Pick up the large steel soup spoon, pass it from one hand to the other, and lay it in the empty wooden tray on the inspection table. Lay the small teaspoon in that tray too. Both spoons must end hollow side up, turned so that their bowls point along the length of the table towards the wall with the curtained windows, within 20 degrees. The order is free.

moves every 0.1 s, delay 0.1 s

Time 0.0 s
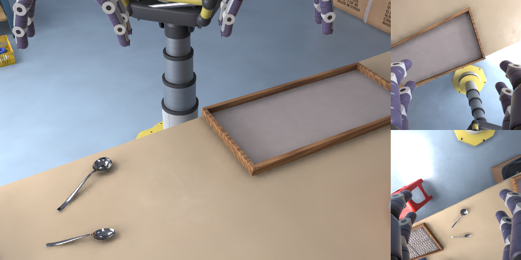C540 R426606465500600500600500505202t529383735i529616735m471616735r471384735e344541549 L543602471500600500400500495202t529617735i529383734m471383734r471617734e635518544

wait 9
Rt500501500i500499500m500499500r500501500 L501501500t500499500i500501500m500501500r500499500
Rt500512500i500488500m500488500r500512500 L503504500499501499500t500488500i500512500m500512500r500488500
R499501500500499500500 L508510500497502497500i500512500m500512500r500488500
R498502501499498501500t500510499i500489499m500489499r500511499 L516519499494504495500t500490500i500511500m500511500r500489500
R496503501499497501500t500506499i500490499m500490499r500510499 L523528499492506493500t500494500i500511500m500511500r500489500
R496503502498495501500t500505500i500489500m500489500r500511500 L530535498490508491500t500495500i500511500m500511500r500489500
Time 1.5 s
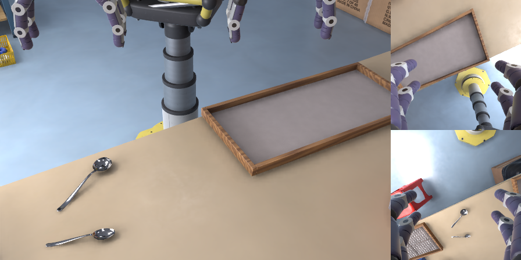C540 R425607465500600499600500506182t529396735i529604735m471604735r471396735e344541549 L547606470504600496400504498183t529605735i529396735m471396735r471604735e637519546

R495504502498494501500t500506500i500488500m500488500r500512500 L533538497488510490500t500494500i500511500m500511500r500489500
R494504503498494501500t500508500i500488500m500488500r500512500 L535537497487511491500t500493500i500511500m500511500r500489500
R493504502498494501500t500508500i500488500m500488500r500512500 L537536497487511492500t500492500i500511500m500511500r500489500
R493505502499493502500t500508500i500488500m500488500r500512500 L537532496487512494500t500492500i500511500m500511500r500489500
R494505502499494502500t500508500i500488500m500488500r500512500 L534524496487512496500t500492500i500511500m500511500r500489500
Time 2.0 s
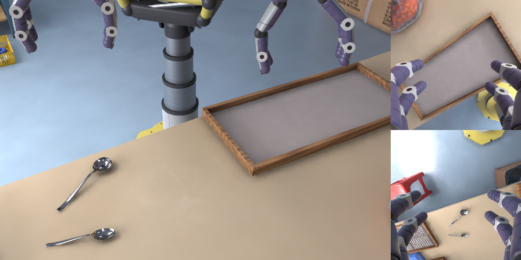C540 R423609466498600495599503516156t529406734i529587734m471587734r471413734e339542551 L563624468516596476403520512158t529595735i529411735m471411735r471589735e650530552

R496504502499495502500t500509500i500488500m500488500r500512500 L526514497490510499500t500491500i500511500m500511500r500488500
R496502502499496501500t500510500i500488500m500488500r500512500 L516505497493507501500t500491500i500512500m500512500r500488500
R496502501499497501500t500510500i500488500m500488500r500512500 L513500497494506502500t500491500i500512500m500512500r500488500e529555507
R496502501500497501500t500510500i500488500m500488500r500512500 L512500497495505502500t500491500i500512500m500512500r500488500e527564500
R499501501500498501500t500510500i500488500m500488500r500512500 L511500497496503502500t500490500i500512500m500512500r500488500e518555496
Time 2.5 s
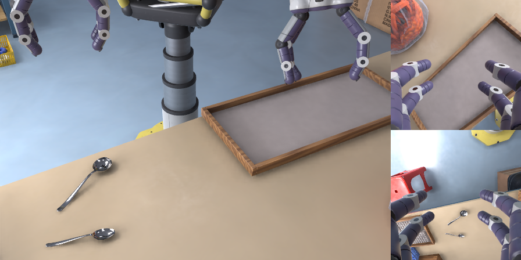C540 R420611467496600492596506526123t529420734i529569734m471569734r471431734e336542552 L577633465511589456407524526127t529581735i529429735m471429735r471571735e673560560

R499502500500499501500t500510500i500488500m500488500r500512500 L507499498498501501500t500490500i500512500m500512500r500488500e509535496
R497501501500499501500t500512500i500488500m500488500r500512500 L505496500499500500500t500490500i500512500m500512500r500488500e504522496
R499501501t500512500i500488500m500488500r500512500 L505497500499500500500t500489500i500512495m500512495r500488494e502519495
R500501500500499500500t500512500i500488500m500488500r500512500 L503499499499501500500t500488500i500512487m500512487r500488487e502522493
R499501500500499500500t500512500i500488500m500488500r500512500 L500498499499502500500t500488500i500512481m500512481r500487479e501523491
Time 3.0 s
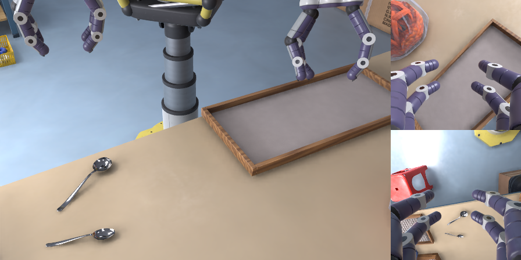C540 R419612467495599491595507529084t529439734i529549735m471549735r471451735e335543553 L580631464503587451407521531089t529564735i529449734m471449734r471550733e680586557

R498500501500499500500t500512500i500488500m500488500r500512500 L500497499499502501500t500488496i500512481m500512481r500489482e500515496
R498501501500499501500t500512500i500488500m500488500r500512500 L502497499499501501500t500487488i500511488m500511488r500490489e502507503
R499501501500499501500t500512500i500488500m500488500r500512500 L503497499499501501500t500489484i500510495m500510495r500490496e503505506
R499501500500499500500t500512500i500495500m500495500r500505500 L502498499499502502500t500488481i500506499m500506499r500494499e502506507
R499500500500499500500t500512500i500495500m500495500r500505500 L502497499499502502500t500490487i500505500m500505500r500495500e503506508
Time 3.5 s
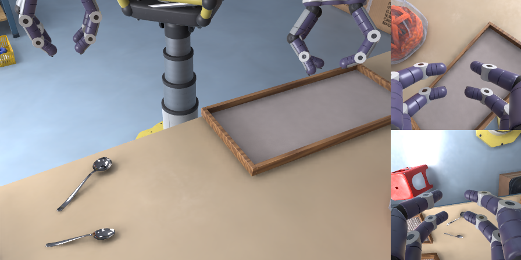C540 R418612467495599491595508531050t529457734i529532735m471532735r471468735e334543553 L580630463499586449408519534051t529544727i529467711m471467711r471533711e681593558

R499501501500498501500t500512500 L501497500499502502500t500492493i500503500m500503500r500497500e503506508
R497502501499497501500t500503499i500491498m500491498r500509498 L501491497498505506500t500494498e506494528
R495504502498495502500t500502500i500499500m500499500r500501500 L500482493496509511500t500493499e509488548
R493505503498493502500t500504499i500494498m500494498r500506498 L495474488495511514500t500500499i500503499m500503499r500497499e507491543
R493505503498493502500t500501501i500503501m500503501r500497501 L489474482496513513500t500498500i500500501m500500501r500500501
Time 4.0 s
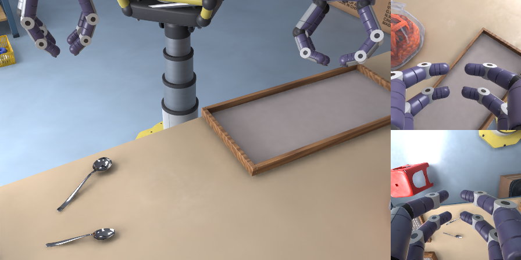C540 R416614468494599489593510536026t529471734i529523734m471523734r471477734e332543554 L580625461487584447410512542029t529529711i529474710m471474710r471526710e684592569

R494506501499494502500t500501501 L481480476498513509500t500499499i500503499m500503499r500498499
R494504501499495502500 L475486475500510505500t500497500i500499500m500499500r500501500
R495504501499495502500t500501500 L472490475502508501500i500499500m500499500r500501500
R496504502499496502500 L473494478503507499500t500499501
R496503501499497501500 L476499482503505497500
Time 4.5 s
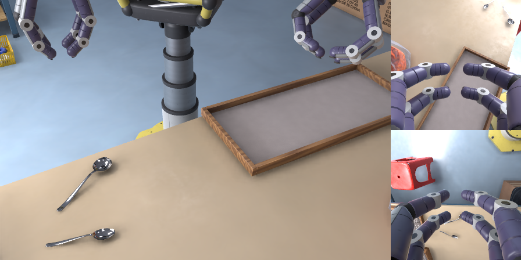C540 R413616469491598485587515546026t529474735i529525734m471525734r471475734e329544555 L569615450465580452420501560026t529526710i529475710m471475710r471525710e681600556

R497502502499497501500e496501502 L477500483503503496500e473523439
R496503501500496501500e495501503 L475501481504503495500e469515441
R495504501500496501500 L471501479505504494500e463507438
R495503502499495501500 L466503477506505492500e458499437
R494505502498495501500e495500503 L463504476506505492500e456490442
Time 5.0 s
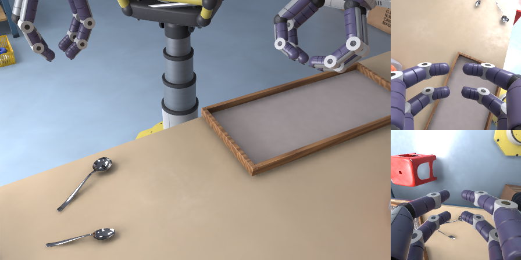C540 R411617469490598483583518552025t529474735i529525734m471525734r471475734e327544556 L556615440465586462426500567026t529526711i529474710m471474710r471526710e667610524

R493505503498494502500e492503504 L459504475506505492500e452489445
R494505503498494502500 L455506473506505492500e446492445
R493506502499494502500 L452508471505506493500e446495451
R493505502499494502500e496501502 L453508472504506495500e449493459
R494504503498493502500e497500502 L453509473503505496500e454486468
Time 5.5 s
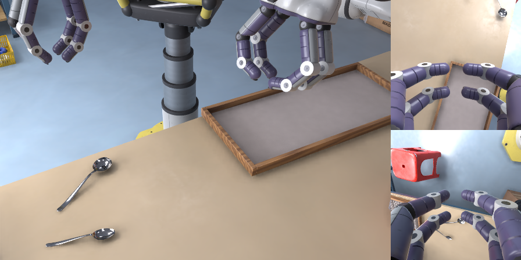C540 R408620470488597479577522560025t529474735i529525734m471525734r471475734e323545558 L536618428473593476433500574026t529526711i529474710m471474710r471526710e641606494

R493506503498493503500e491503505 L453510474502505497500e457487473
R492506503498493503500e491504505 L451510474501505498500e455493475
R492506503499493502500e491503505 L451511474500505499500
R493505502499494502500 L453512475499505500500
R494505503498494503500 L453511476499504501500
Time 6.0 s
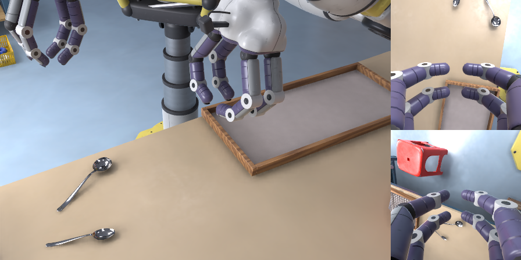C540 R403623471486596475566528569025t529474735i529525734m471525734r471475734e319546561 L509624413478597489443497582026t529526711i529474710m471474710r471526710e614600478

R494506503498494503500 L453513477499504501500
R493506502499493503500 L452514476498504501500
R492505502499493503500 L452514476497504502500
R493505503499494503500 L452514477497504502500
R493506503499494503500 L453516477497504502500
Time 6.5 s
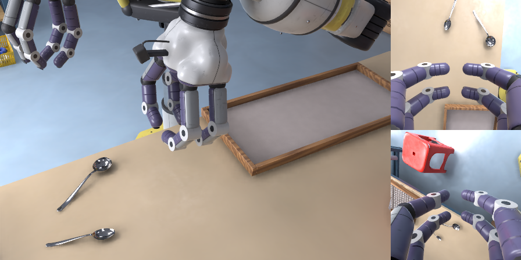C540 R400626472483594470555534576025t529474735i529525734m471525734r471475734e315548563 L483630400476597493451495587026t529526711i529474710m471474710r471526710e589599469

R493506502499494503500 L454516477497505503500
R493505503499494503500 L454518476497505503500
R493505503499494504500 L455520475496505503500
R493506503499493504500 L456523475495505502500
R494505502499494503500 L458526475495506503500
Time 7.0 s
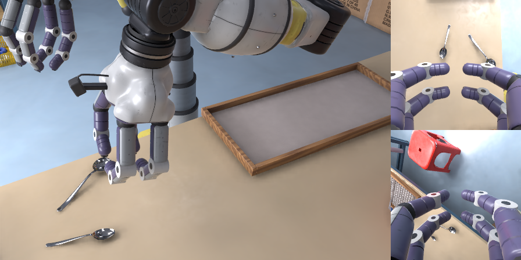C540 R396629474481592466544539581025t529474735i529525734m471525734r471475734e312549565 L458638387473596496461493592026t529526711i529474710m471474710r471526710e562599466

R493505502499495503500 L460528475495507503500
R494504502499495503500 L465531475495507503500
R495504502500496502500 L471533477494507503500
R497503501500497502500 L479531480493506502500
R499502500500498501500 L488523486494503501500
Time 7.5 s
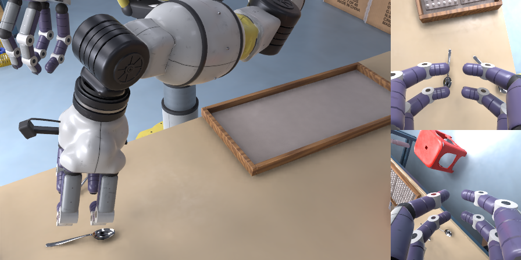C540 R392631474479591463533542584025t529474735i529525734m471525734r471475734e309550567 L440651375469595497474494596026t529526711i529474710m471474710r471526710e536601468

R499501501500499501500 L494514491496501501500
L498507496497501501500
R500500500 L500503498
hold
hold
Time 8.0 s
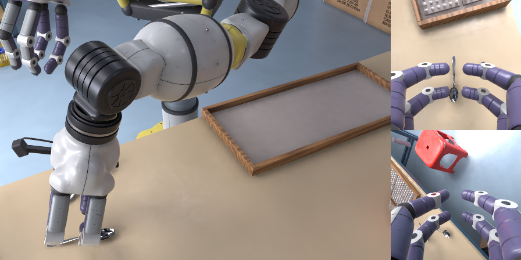C540 R391632475479590462530543585025t529474735i529525734m471525734r471475734e309550568 L435660370467594494481499598026t529526711i529474710m471474710r471526710e532604468

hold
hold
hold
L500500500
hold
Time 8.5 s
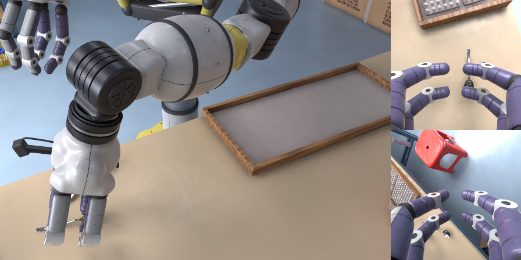C540 R392632475479590462530543585025t529474735i529525734m471525734r471475734e309550568 L435660370467594493480500598026t529526711i529474710m471474710r471526710e533604468

hold
L496500504500499500500
L491501509
L484502515500499500500
L481504518500498500500
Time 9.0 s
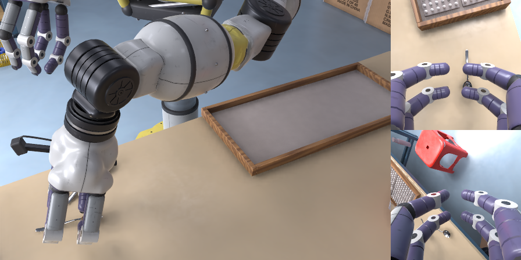C540 R392632475479590462530543585025t529474735i529525734m471525734r471475734e309550567 L433660372467594493479500598026t529526711i529474710m471474710r471526710e534605468

L485506515
L492507508
L497505503
hold
hold
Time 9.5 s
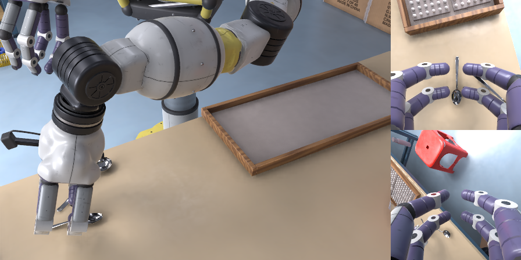C540 R392632475479590462530543585025t529474735i529525734m471525734r471475734e309550567 L427663378467594492477501597026t529526711i529474710m471474710r471526710e535608468

hold
Rt500499500i500501500m500501500r500499500
Rt500487504i500514504m500514504r500486504
Rt500463508i500543508m500543508r500457508
Rt500435505i500568504m500568504r500432504
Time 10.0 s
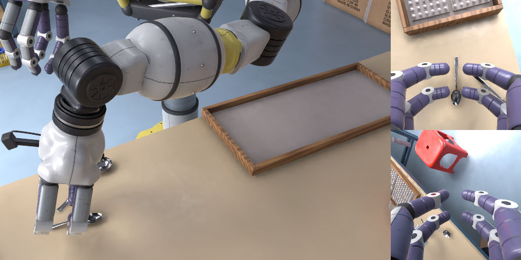C540 R392632475479590462530543585032t529471736i529528735m471528735r471472735e309550567 L427663378467594492477500597026t529526711i529474710m471474710r471526710e535608468

Rt500430497i500568497m500568497r500432497
Rt500452493i500552492m500552492r500449492
Rt500475494
Rt500489497r500488497
Rt500493498i500503499m500503499
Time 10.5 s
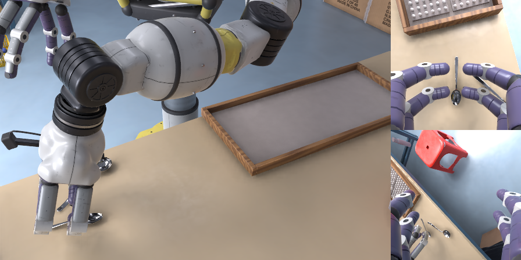C540 R392632475479590462530543585201t529388736i529614736m471614736r471387736e309550567 L427663378467594492477500597026t529526711i529474710m471474710r471526710e535608468

hold
Rt500499500
Rt500502500 L500501500
L500504501
L499509501
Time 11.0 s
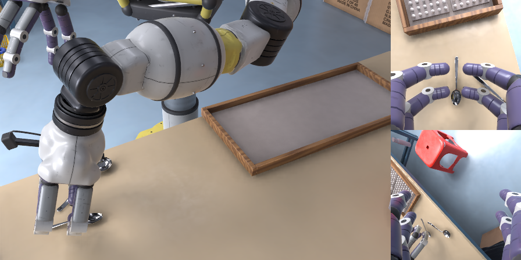C540 R392632475479590462530543585202t529381735i529617735m471617735r471383735e309550567 L427663378467594492477500597026t529526711i529474710m471474710r471526710e535608468

L499517501
L499522501
L500520500
L500513500
L500505500
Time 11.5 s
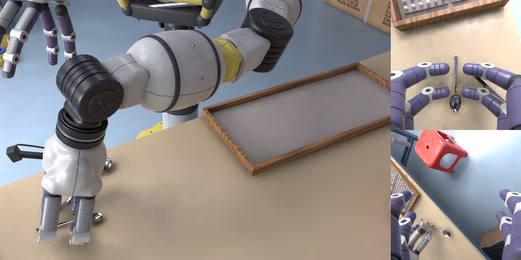C540 R392632475479590462530543585202t529383734i529617735m471617735r471383735e309550567 L426671378467594492477500597026t529526711i529474710m471474710r471526710e536613467

hold
Lr500501501
hold
Rt500506500i500494500m500494500r500506500 Lt500495500i500505500m500504501r500496501
Rt500512500i500488500m500488500r500512500
Rt500512500i500489500m500489500r500511500 Lt500495500i500505500m500504501r500496501
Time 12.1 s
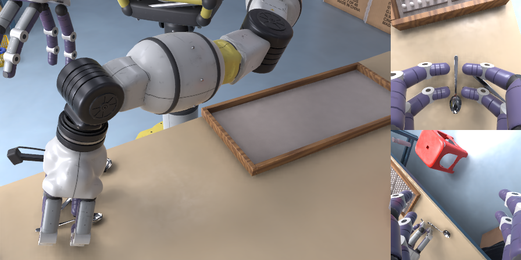C540 R392632475479590462530543585202t529385735i529615735m471615735r471385735e309550567 L426672378467594492478500597024t529525711i529475710m471475710r471525710e536613467

Rt500509499i500490499m500490499r500510499 Lt500496500i500505500m500504501r500496501
Rt500506500i500490500m500490500r500510500 L500503500i500505500m500504500r500496500
Rt500505500i500489500m500489500r500511500 Lt500497500i500505500m500504500r500496500
Rt500506500i500489500m500489500r500511500 Lt500496500i500505500m500504501r500496501
Rt500507500i500489500m500489500r500511500 Lt500496500i500505500m500504501r500496501
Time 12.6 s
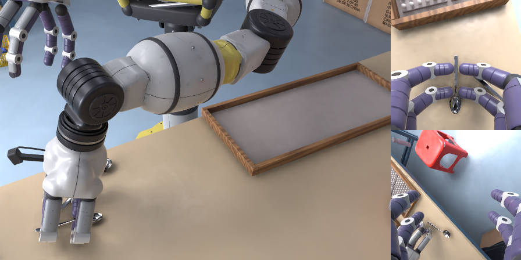C540 R392632475479590462530543585170t529400735i529596735m471596735r471403735e309550567 L427673378467594492478500597009t529518711i529483710m471482710r471518710e536613467

Rt500508500i500489500m500489500r500511500 Lt500496500i500505500m500504501r500496501
Rt500508500i500489500m500489500r500511500 Lt500496500i500505500m500504501r500496501
Rt500508500i500489500m500489500r500511500 Lt500496500m500500501r500500501
Rt500509500i500489500m500489500r500511500 Lt500499500i500501500
Rt500509500i500488500m500488500r500512500 Lt500500498i500502498m500502498r500498498
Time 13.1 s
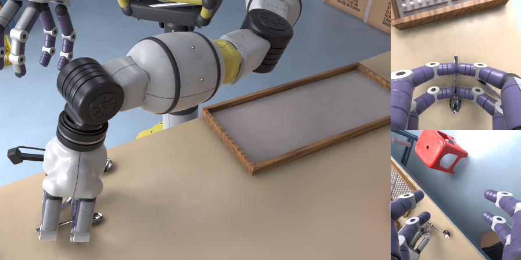C540 R392632475479590462530543585138t529414735i529577735m471577735r471422735e309550567 L427672378467594492478500597000t529512711i529489711m471486711r471514711e536613467

Rt500509500i500488500m500488500r500512500 Lt500500498
Rt500509500i500488500m500488500r500512500
Rt500510500i500488500m500488500r500512500 Li500502499m500502500r500498500
Rt500510500i500488500m500488500r500512500
Rt500511500i500488500m500488500r500512500
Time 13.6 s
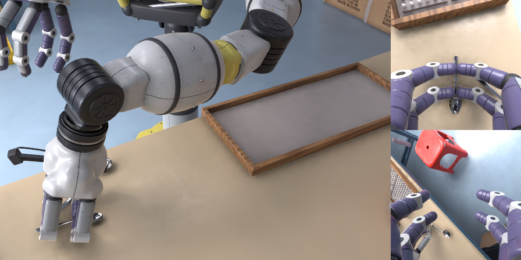C540 R392632475479590462530543585108t529428735i529561735m471561735r471439735e309550567 L426673378467594492478500597000t529513710i529490710m471486709r471514709e536613467

Rt500512500i500488493m500488493r500512493
Rt500512500i500488485m500488485r500512486
Rt500512500i500487477m500487477r500513477
Rt500512494i500489483m500489483r500511483
Rt500512486i500490491m500490491r500510490
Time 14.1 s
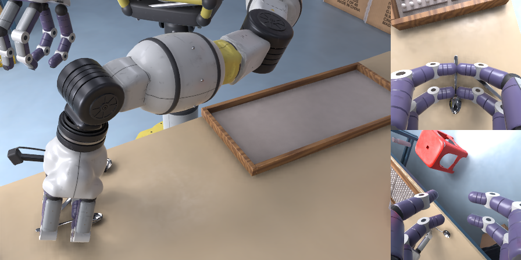C540 R392632475479590462530543585068t529446735i529540720m471540720r471460720e309550567 L427673378467594492478500597000t529513710i529490710m471486710r471513710e536613467

Rt500511482i500490498m500490498r500510498
Rt500511483i500494500m500494500r500506500
Rt500509490i500495500m500495500r500505500
Rt500508495
Rt500508499
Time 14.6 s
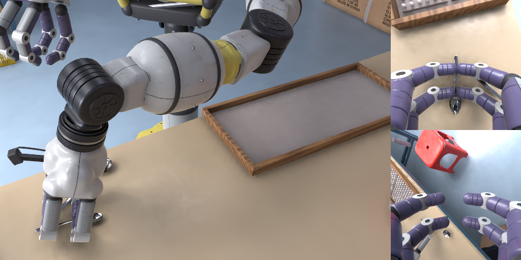C540 R392632475479590462530543585036t529466712i529527711m471527711r471472711e309550567 L427673378467594492478500597000t529513710i529490710m471486710r471513710e536613467

Rt500500499i500498499m500498499r500502499
Rt500499498i500495498m500495498r500505498
Rt500501499i500499499m500499499r500501499
Rt500505499i500497499m500497499r500503499
Rt500504501i500503501m500503501r500497501
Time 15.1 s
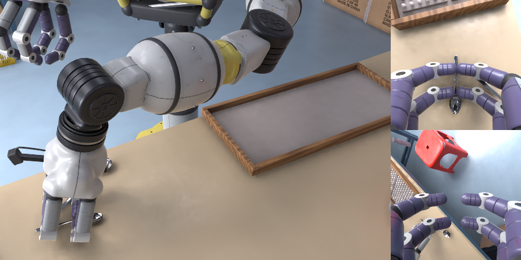C540 R392632475479590462530543585026t529471710i529523709m471523709r471476709e309550567 L427673378467594492478500597000t529513710i529490710m471486710r471513710e536613467

Rr500498501
hold
hold
L500497500
L500490500
L500479500
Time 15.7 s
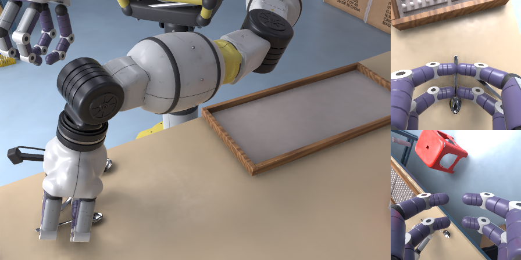C540 R392632475479590462530543585026t529474710i529526710m471526710r471475710e309550567 L427672378467594492477500597000t529513710i529490710m471486710r471514710e536613467

L500470500
L500471500
L500477500
L500487500
hold
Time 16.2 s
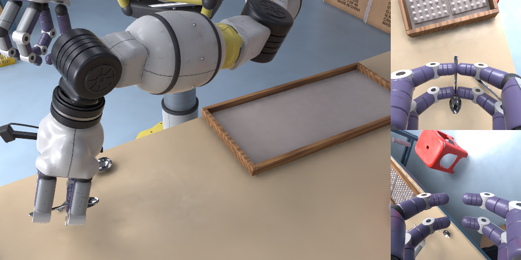C540 R392632475479590462530543585026t529474710i529526710m471526710r471475710e309550567 L427659378467594492478500597000t529513710i529490710m471486710r471514710e535606468

hold
hold
hold
R500498500 L500497500501499500500
R500496500499499500500 L501495500502496500500
R500492500 L502491502503492499500
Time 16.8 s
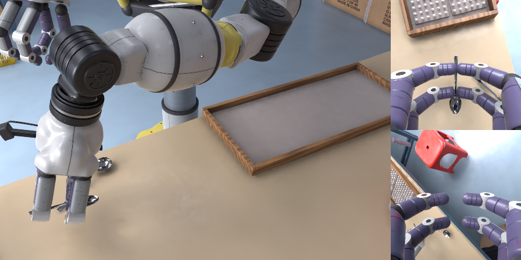C540 R392632475479590462530543585026t529474710i529526710m471526710r471475710e309550568 L427658378467594493477499597000t529513710i529490710m471486710r471514710e534605468

R500488500500498501500 L504488504504489498500
R501484499500497502500 L508486506505486498500
R502481498500496503500 L512487508507484497500
R503478496499495504500e508487503 L516488509507483497500
R504477494499494504500e510486502 L517489511507483497500
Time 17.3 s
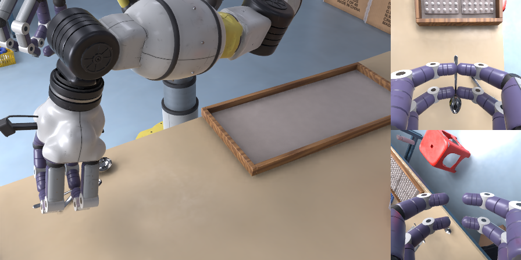C540 R392624474478589461525544586026t529474710i529526710m471526710r471475710e309548569 L430652381471595493455493589000t529513710i529490710m471486710r471514710e535601468

R506480492499494505500 L520491513506484497500
R506483490499494505500 L520492514507484497500
R507487489499493505500 L522493515507483497500
R508489489499493505500e506497496 L522493515507483497500e517502498
R508492488499493505500e511494494 L523494516507484497500
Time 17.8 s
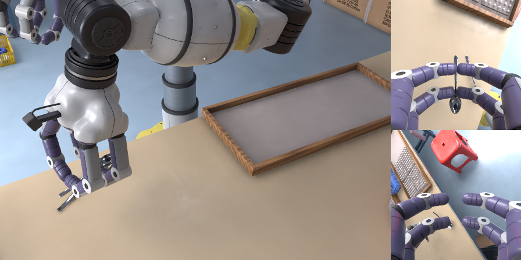C540 R395615470476587457512546588026t529474710i529526710m471526710r471475710e315542568 L440647387477597495431487571000t529513710i529490710m471486710r471514710e545600466

R508494487499494506500 L525496516507484497500
R509496487498494506500 L526496516506483497500
R510497487498493505500 L527496517506483496500
R509499486499493505500 L526496518507483496500
R509500486499493505500 L526496518507484496500e520494500
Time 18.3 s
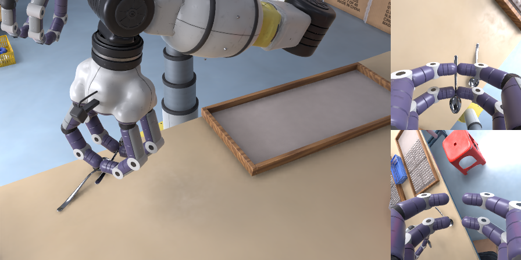C540 R400611462473584452494548588026t529474710i529526710m471526710r471475710e321540564 L454644397483599496409486540000t529513710i529490710m471486710r471514710e558601465

R510502485498494506500e505501496 L527497518506484496500e523488501
R510503486498494506500e513499491 L528496518505483496500e526484503
R510503485499494506500e513498490 L528496518505483496500e526482504
R510504485499493506500e513499490 L529497519506483496500e526480505
R510507485499493505500e512501491 L529498520506483496500e527481506
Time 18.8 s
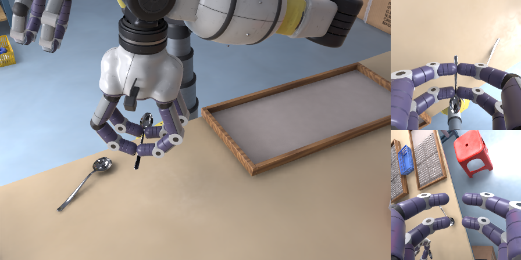C540 R405611454471580448478547585026t529474710i529526710m471526710r471475710e329539559 L469642407490600499401490507000t529513710i529490710m471486710r471514710e573595467

R510508484499494505500 L530498519505483496500e526488506
R511507484499494506500 L531497519504483496500e525490506
R511507484499494506500 L531498520504483496500e526484508
R511508484499493506500 L530498521504483496500e525486508
R511509483499493506500 L530498520504483496500e524490508
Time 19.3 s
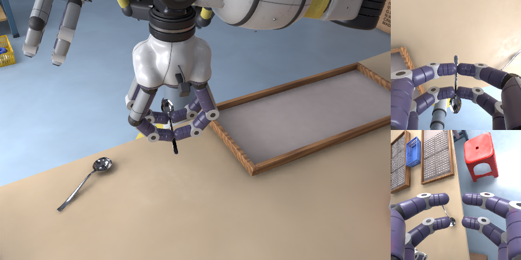C540 R410615446469577445465544582026t529474710i529526710m471526710r471475710e337540553 L484641417496600501403496476000t529513710i529490710m471486710r471514710e589587471

R511510483499494506500 L531499520504483495500e522491508
R511511484499494506500 L531499520504483495500e523484511
R510509484499494506500 L530499520503482495500e522484511
R510510485499494506500 L529499520503482495500e521491510
R510510484499494506500 L529500519502483495500
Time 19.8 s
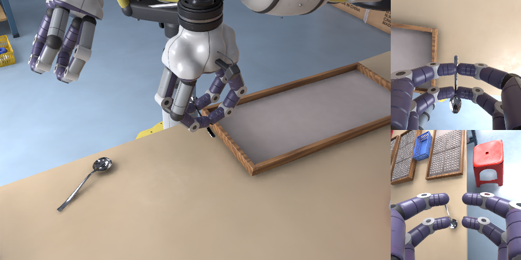C540 R416620436466573441449539577026t529474710i529526710m471526710r471475710e345542547 L502641430503600505418505442000t529513710i529490710m471486710r471514710e603580477

R511512485499494506500 L529502519502483495500
R511511485499494506500 L528501518502483495500e519487512
R510511485499494506500 L528501518502483495500e519482514
R509512485499494507500 L527501518501483495500
R510513486499494507500 L527503518501483494500
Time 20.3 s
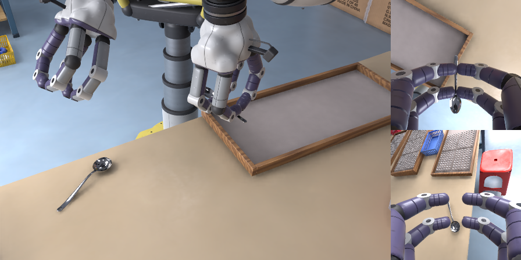C540 R422626427464569437437532571026t529474710i529526710m471526710r471475710e354545542 L518641440509599507443511419000t529513710i529490710m471486710r471514710e616575484

R510514486500494506500 L527505517501483494500
R509514486500494506500 L526505517501483494500
R508514487499495506500 L525505516500483494500
R509515488499495507500 L524506516500483494500e514496510
R509516488500494507500 L523507516500483494500e514488513
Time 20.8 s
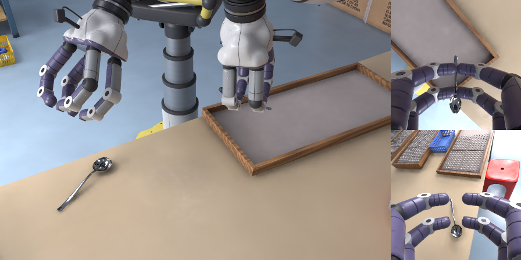C540 R427633419462564433427523564026t529474710i529526710m471526710r471475710e362549537 L532643450515598510474513404000t529513710i529490710m471486710r471514710e626575489

R508516488500494506500 L522507515499483494500e512488512
R507517489500495506500 L522508515499483494500e512495510
R507519489500495507500 L521510513499484494500e511500508
R507521491500495507500 L519513512499484494500
R505522492500495507500 L517514512498483494500
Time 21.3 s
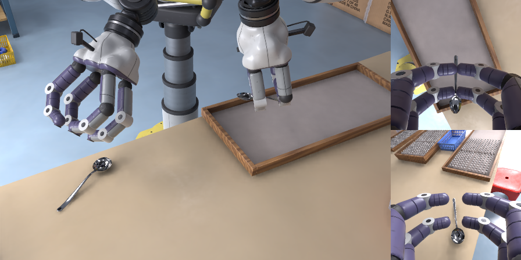C540 R431641413461560430419513557026t529474710i529526710m471526710r471475710e371554533 L543647458521597512505511401000t529513710i529490710m471486710r471514710e634572496

R505521494500495506500 L515516511497483494500
R503521496500496506500 L514518509497484494500
R502518498500497504500 L510520506498485494500
R501514499500498503500 L506520504498488495500
R500508499 L502515502499492496500
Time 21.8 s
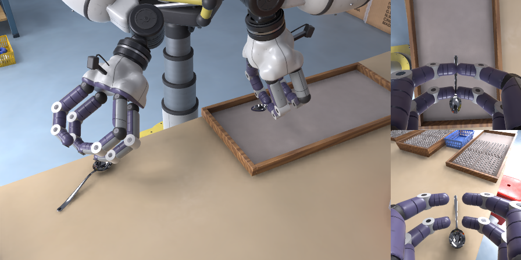C540 R433652410459556428414503551026t529474710i529526710m471526710r471475710e377560530 L552656464527595515537504407000t529513710i529490710m471486710r471514710e638575498

R500505500500499501500 L501510501499495498500
L500504500
L500501500500499500500
R500500500
hold
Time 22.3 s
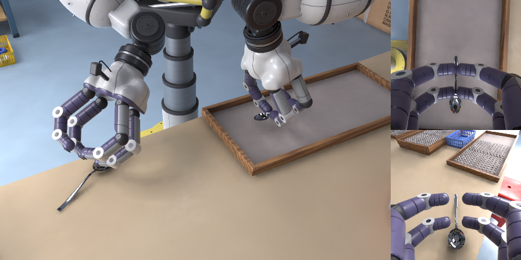C540 R434655409459554427413500549026t529474710i529526710m471526710r471475710e377561529 L554662465530594516548500412000t529513710i529490710m471486710r471514710e637576497

hold
R499504497500499500500 L500504500
R497509494 L500509500e500500500
R496519495 L500515500e500503499
R498525498 L500518500e500506498
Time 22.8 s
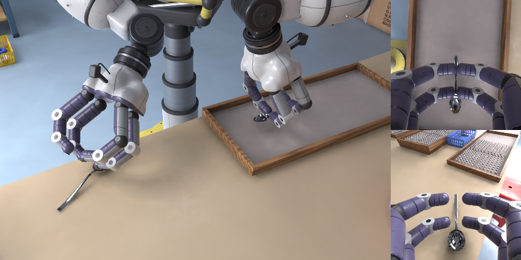C540 R433657408460555427412500548026t529474710i529526710m471526710r471475710e377562529 L553664465530594516548500412000t529513710i529490710m471486710r471514710e636576496

R500523500 L500517501e501505499
R501515500 L500511500
R500507501 L500503500
R500502501
hold
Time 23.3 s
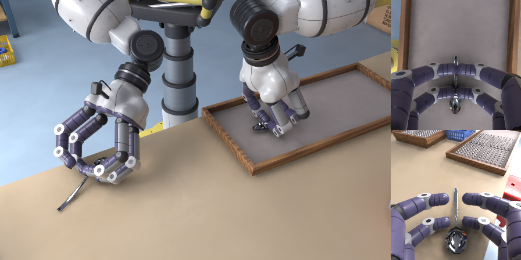C540 R432667407460554426412500548026t529474710i529526710m471526710r471475710e378568526 L553671465530594517548500412000t529513710i529490710m471486710r471514710e636578495

hold
hold
Rt500506500i500495500m500495500r500505500
Lt500502500i500498500m500499500r500501500
Lt500507501i500491501m500494500r500507500
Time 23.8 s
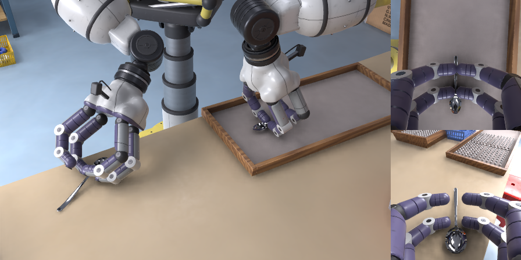C540 R433667408460555427412500548021t529477711i529524710m471523710r471477710e378567526 L553671465530594516548500412000t529513710i529490710m471486710r471514710e636578496

Rt500503500i500495500m500495500r500505500 Lt500511501i500486500m500490500r500510500
Rt500503500r500505500 Lt500509500r500509500
Rt500503500i500495500m500495500 Li500493500
Rt500504500i500495500m500495500r500505500
Rt500504500i500495500m500495500r500505500
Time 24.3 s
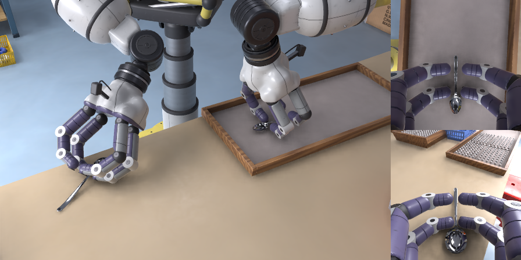C540 R433667408460555427412500548009t529483711i529517710m471517710r471483710e378567526 L553671465530594516548500412022t529524710i529477710m471477710r471524710e636578496

Rt500504500i500495500m500495500
Rt500504500i500495500m500501500r500499500
Rt500504500i500496500m500501500r500499500
Rt500500499i500500499m500498499r500502499
Rt500500498i500498498m500495498r500504498
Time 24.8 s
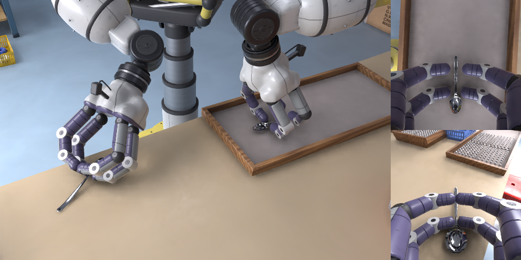C540 R433667408460555427412500548000t529488711i529511711m471515711r471485711e378567526 L553671465530594516548500412023t529525710i529476710m471476710r471524710e636578496

Rr500504498
Rt500502499i500496499m500494498r500506498
R500499500t500501500i500498500m500496499r500504499 Lt500501500i500498500m500498500r500502500
R500493500500499500500 L500497500500501500500
R501485501502497500500i500499499r500504498e495487505 L500492500500501501500
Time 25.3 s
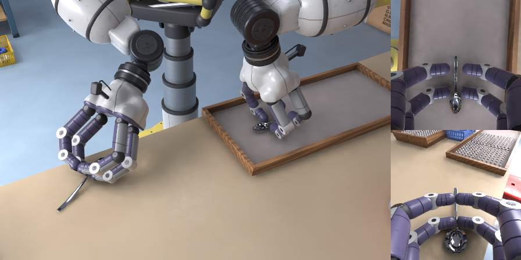C540 R433666408460555426412500548000t529487710i529510710m471513711r471486711e378567526 L553671465530594516548500412024t529525710i529475710m471475710r471525710e636578496

R504472503504495499500e489478510 L500483500501502501500
R510460504506492499500e484473513 L501475499501504502500
R517456508508488499500e481472515 L501467498501506503500
R525458513509486499500e481474516 L502461496502509504500
R531466516509484498500e483480513 L503459493503512506500
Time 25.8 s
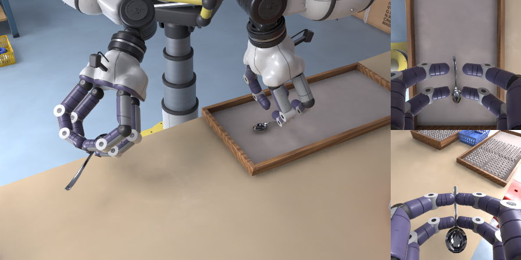C540 R439649411471561427406496534000t529487710i529510710m471513711r471486711e372556532 L554658464527595515541503409026t529525710i529474710m471474710r471526710e638575498

R537472517508483498500 L504460489503514507500
R539478518507483498500 L504467487503515507500
R542484520506482498500 L504475486502516507500
R543489520505482497500 L505482485502516507500
R543492520504482497500 L505486485501515507500
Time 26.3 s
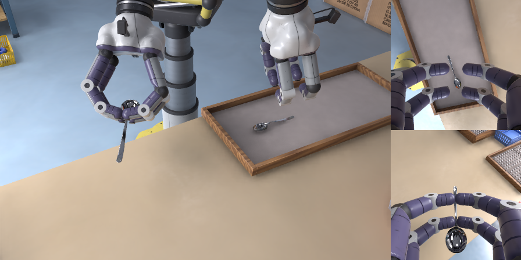C540 R458637420493571430400495506000t529487710i529510710m471513711r471486711e365548537 L555641458518597513515511402026t529525710i529474710m471474710r471526710e643574503

R545495521503481497500 L505490485501515507500
R546498522502481497500e494505499 L505493485500515507500
R546500522501482496500e496506498 L505495484500515506500
R546500522500482496500 L505497485499515506500
R547502522499481496500 L503498484498516507500e508505506
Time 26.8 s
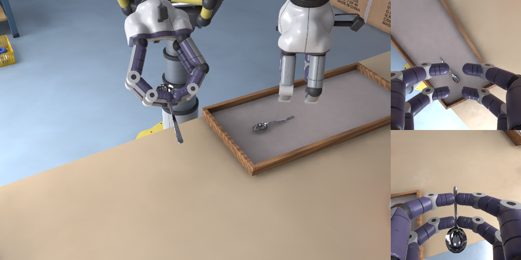C540 R483635432518573434404499472000t529488710i529510710m471513711r471486711e363550537 L557635450508599512484513402026t529526710i529474710m471474710r471526710e646576505

R548502523498481496500 L503499486498516507500e508505506
R548502523498481495500 L502499487498516507500e507505505
R547502523497481495500 L500501488498515507500
R547502522495482495500 L497503491497514507500
R547502522494483494500 L494505495497512506500
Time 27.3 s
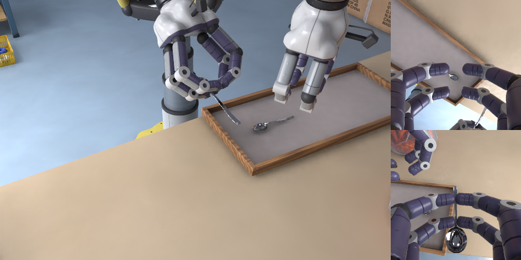C540 R509635445543569442418502442000t529488710i529510710m471513711r471486711e364556533 L558635443498600509453507412026t529526710i529474710m471474710r471526710e649579507

R544502521494484494500 L490508501498509504500
R539503519494485495500e504517492 L487510505498507503500
R529502514495489496500e503514494 L488509506498504502500
R518501509497493496500e500511496 L493505505
R508501504e497507498
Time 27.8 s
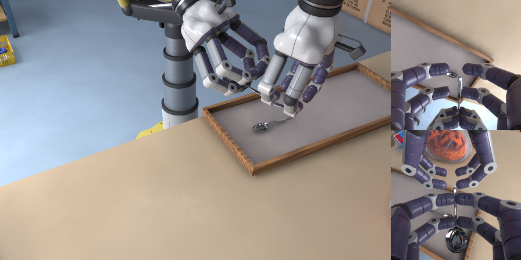C540 R533635456562559449437499422000t529487710i529510710m471513711r471486711e368563529 L552639443492599506439500421026t529526710i529474710m471474710r471526710e650582507

Re498504499 L499501501
hold
hold
hold
hold
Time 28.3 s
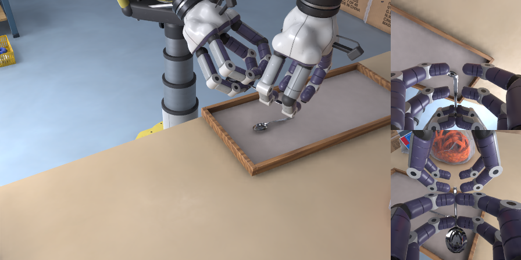C540 R534635457565558450439500421000t529488710i529510710m471513711r471486711e368565529 L552640443492599506439500421026t529526710i529474710m471474710r471526710e650583507

L497502502501500500500
L493506505501500499500
L487510510501500498500
L483512513501500497500e492495493
L485511512
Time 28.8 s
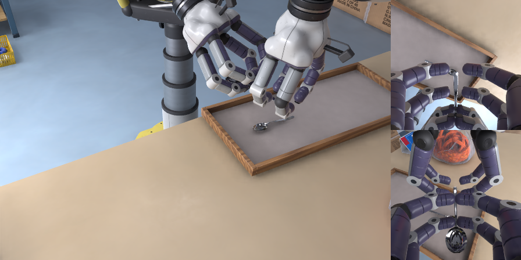C540 R534636457565558450439500421000t529488710i529510710m471513711r471486711e368565529 L548643447493599508439502421026t529526710i529474710m471474710r471526710e649583506

L491506508
L497503504
hold
L500500500
hold
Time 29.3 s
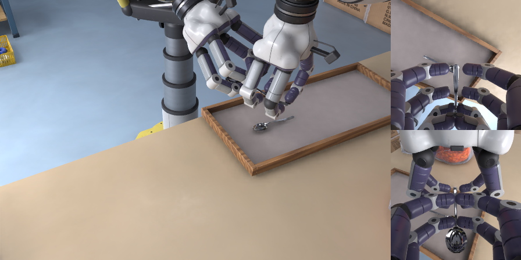C540 R534636457565558450439500421000t529488710i529510710m471513711r471486711e368565529 L544645450495600508439503421026t529526710i529474710m471474710r471526710e647581504

Lt500494500i500505500m500505500r500495500
hold
hold
Lt500497500i500505500m500505500r500495500
Li500505500m500505500r500495500
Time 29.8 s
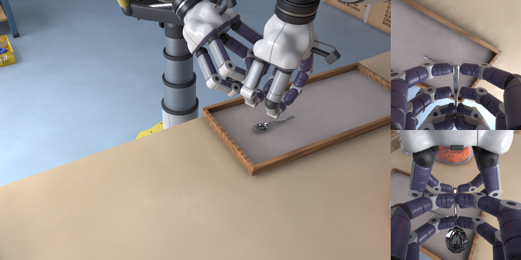C540 R534635457565558450439500421000t529488710i529510710m471513711r471486711e368565529 L544645450495600508439503421016t529520710i529479710m471479710r471521710e647582504

Lt500497500r500495500
Lt500497500i500505500m500505500r500495500
Lt500501500i500500501m500505500r500495500
Lm500505500r500501500
Lt500499499i500503498m500501499r500498498
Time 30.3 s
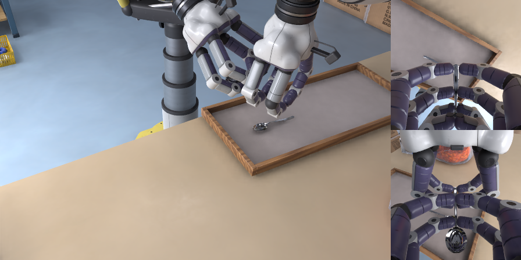C540 R534636457565558450439500421000t529488710i529510710m471513711r471486711e368565529 L544645450495600508439503421010t529518711i529483711m471485711r471516711e647582504

Lt500495498i500506496m500504496r500494496
Lt500493497i500509495m500507495r500490495
hold
Lt500496498
hold
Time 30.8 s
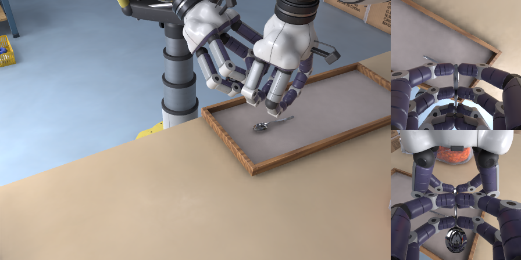C540 R534635457565558450439500421000t529488710i529510710m471513711r471486711e368565529 L544645450495600508439503421005t529516710i529485710m471486710r471515710e647582504

hold
Rt500500499i500500499m500498498r500503498 Li500504498m500508496
Rt500496500i500504500m500502499r500498499
Rt500492501i500510501m500507500r500493500 Lr500491495
Rt500491501i500511501m500508500r500492500
Rm500507500
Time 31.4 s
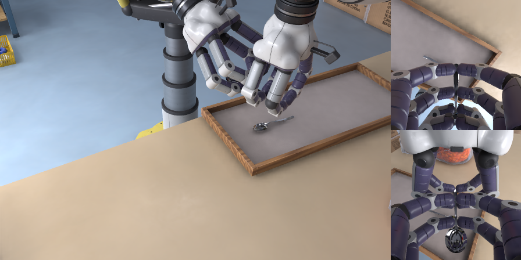C540 R534635457565558450439500421002t529485710i529512710m471515710r471485710e368565529 L544645450495600508439503421001t529514709i529487709m471486710r471515710e647582504

hold
Rm500501500
Li500504499
hold
hold
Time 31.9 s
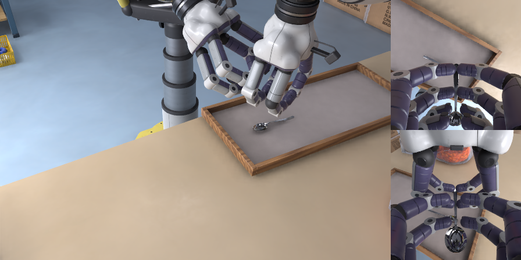C540 R534636457565558450439500421019t529477711i529522711m471522711r471478711e368565529 L544645450495600508439503421001t529514709i529487709m471486710r471515710e647582504

R499496501
R498490503 L501500499
R495480505 L506500497500499500500
R492472508 L514499496500498500500
R489463513 L528499499500493499500
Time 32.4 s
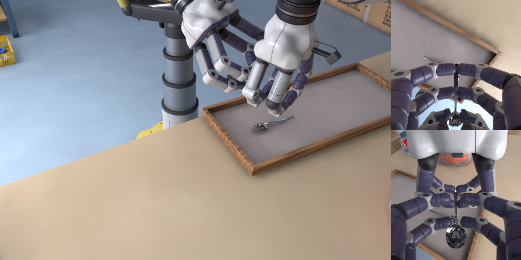C540 R533631458565558450439500421019t529477711i529522711m471522711r471478711e366562530 L545645449495600508439503420000t529514709i529488709m471486710r471515710e648582505

R485458518e484472517 L540498506500488499500i500502499
R482460524e480472520 L543497515499484499500
R480467529e477475520 L542497522499482498500
R480482530 L538497526500482497500
R484494527 L535497527501483497500
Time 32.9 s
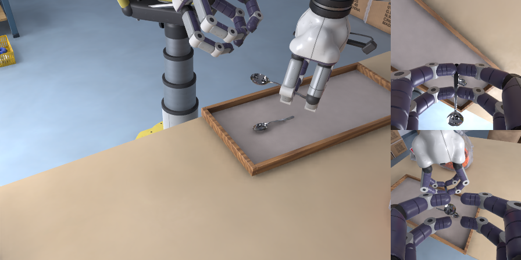C540 R524611469565557449438500421019t529477711i529522711m471522711r471478711e356549539 L565645454494600505460503408000t529514709i529488709m471486710r471515710e661588519

R488501521 L535498529502482497500
R493501513 L534497530501482498500
R498501506 L532498530501482498500
L532502531502482498500
L530505529502482498500
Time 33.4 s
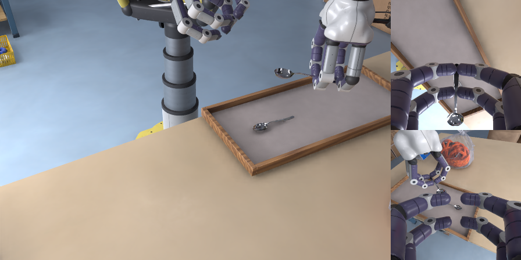C540 R518610478565557450439500421019t529477711i529522711m471522711r471478711e348547543 L583643470495600502494501400000t529514709i529488709m471486710r471515710e674599537

L529509528502482498500r500490494
L529515527501482498500
L527521525501483498500e510526533
L524530523501483498500r500491495e509529533
L520536519501484499500e507527533
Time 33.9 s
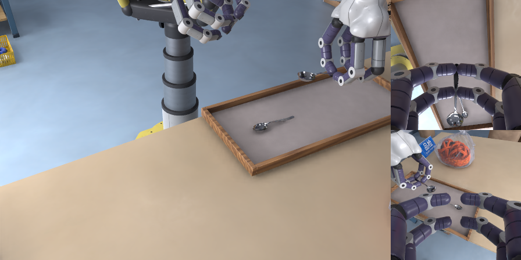C540 R518610478565558450439500421019t529477711i529522711m471522711r471478711e349547543 L599650485497600499528500404000t529513709i529488709m471486710r471515710e682613558

L514537513501488499500e505519528
L509536509501491499500e503513522
L504530505500494499500e502509516
L501523502500496500500e502507512
L501515501500498500500
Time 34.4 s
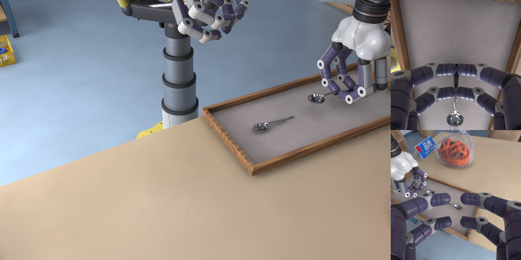C540 R518610478565558450439500421019t529477711i529522711m471522711r471478711e349547543 L606669492498600500548500413000t529513709i529488709m471486710r471515710e685623572

L500509500499499500500
hold
hold
L500500500
hold
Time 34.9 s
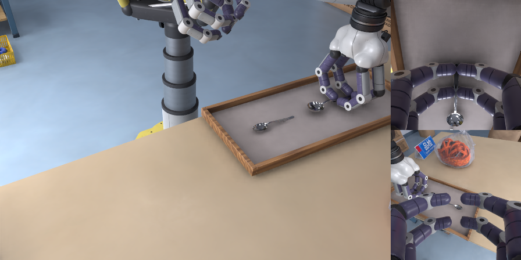C540 R518610478565558450439500421019t529477711i529522711m471522711r471478711e349547543 L606674492499600499550500414000t529513709i529488709m471486710r471515710e685624574

Lt500499500i500501500m500506497r500493496
Lt500499500m500502499r500497499
Lt500501500i500499500m500499500r500501500
Lt500504500i500497500m500497500r500503500
Lt500506500i500494500m500495500r500505500
Lt500509501i500487501m500491500r500509500
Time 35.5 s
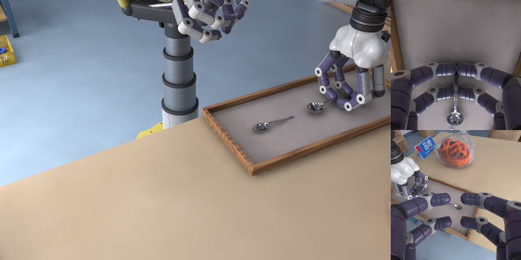C540 R518610478565558450439500421019t529477711i529522711m471522711r471478711e349547543 L606674492499600499550500414000t529514709i529488709m471485710r471516710e685624574

Li500487501r500507500
Lt500504501i500493501m500496500
hold
Lt500501501r500500501
Li500501500
hold
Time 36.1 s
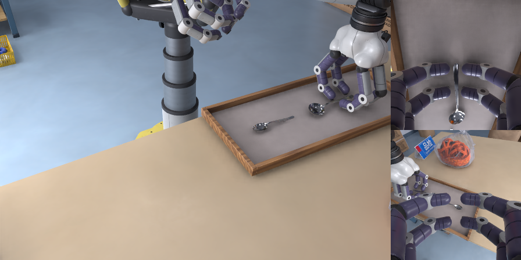C540 R518610478565558450439500421019t529477711i529522711m471522711r471478711e349547543 L606674492498600499550500414023t529524711i529475710m471476710r471524711e685624574

hold
L500495500
L500488500
L500477500
L500467500
L500457499e497492480
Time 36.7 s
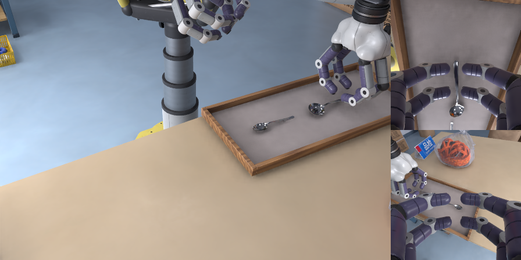C540 R518610478565558450439500421019t529477711i529522711m471522711r471478711e349547543 L606667492498600498550499414023t529524711i529476710m471476710r471524711e685623573

L500453499
L500462499
L499476500
L499482500e499484491
L500482499e500481494
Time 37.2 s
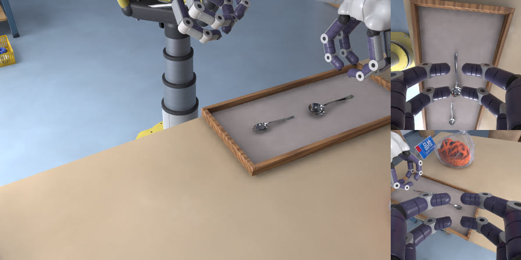C540 R518610478565558450439500421019t529477711i529522711m471522711r471478711e349547543 L606647492498600498550499414023t529524711i529476710m471476710r471524711e684619565

L500484500e500483496
L500488500e500488497
R500500500 Le500493498
hold
L500500500
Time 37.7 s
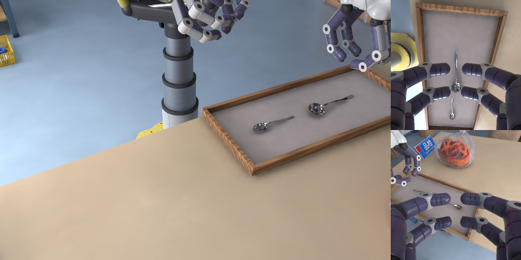C540 R518610478565558450439500421019t529477711i529522711m471522711r471478711e349547543 L606641492498600499550500414023t529524711i529476710m471476710r471524711e684612564

hold
hold
hold
hold
hold
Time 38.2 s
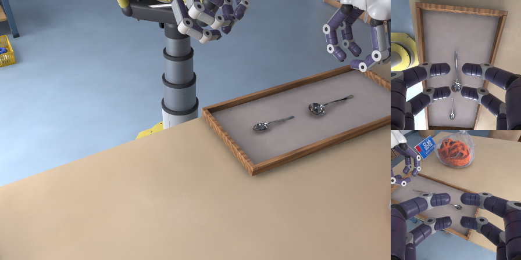C540 R518610478565558450439500421019t529477711i529522711m471522711r471478711e349547543 L606641492498600499550500414023t529524711i529476710m471476710r471524711e684612564

hold
hold
hold
hold
hold
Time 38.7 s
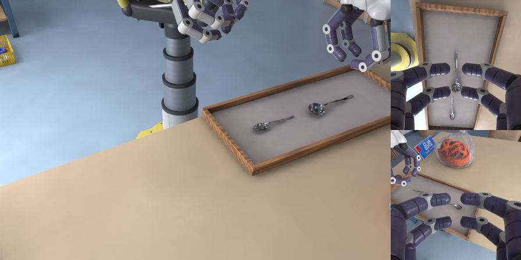C540 R518610478565558450439500421019t529477711i529522711m471522711r471478711e349547543 L606641492498600499550500414023t529524711i529476710m471476710r471524711e684612564

done
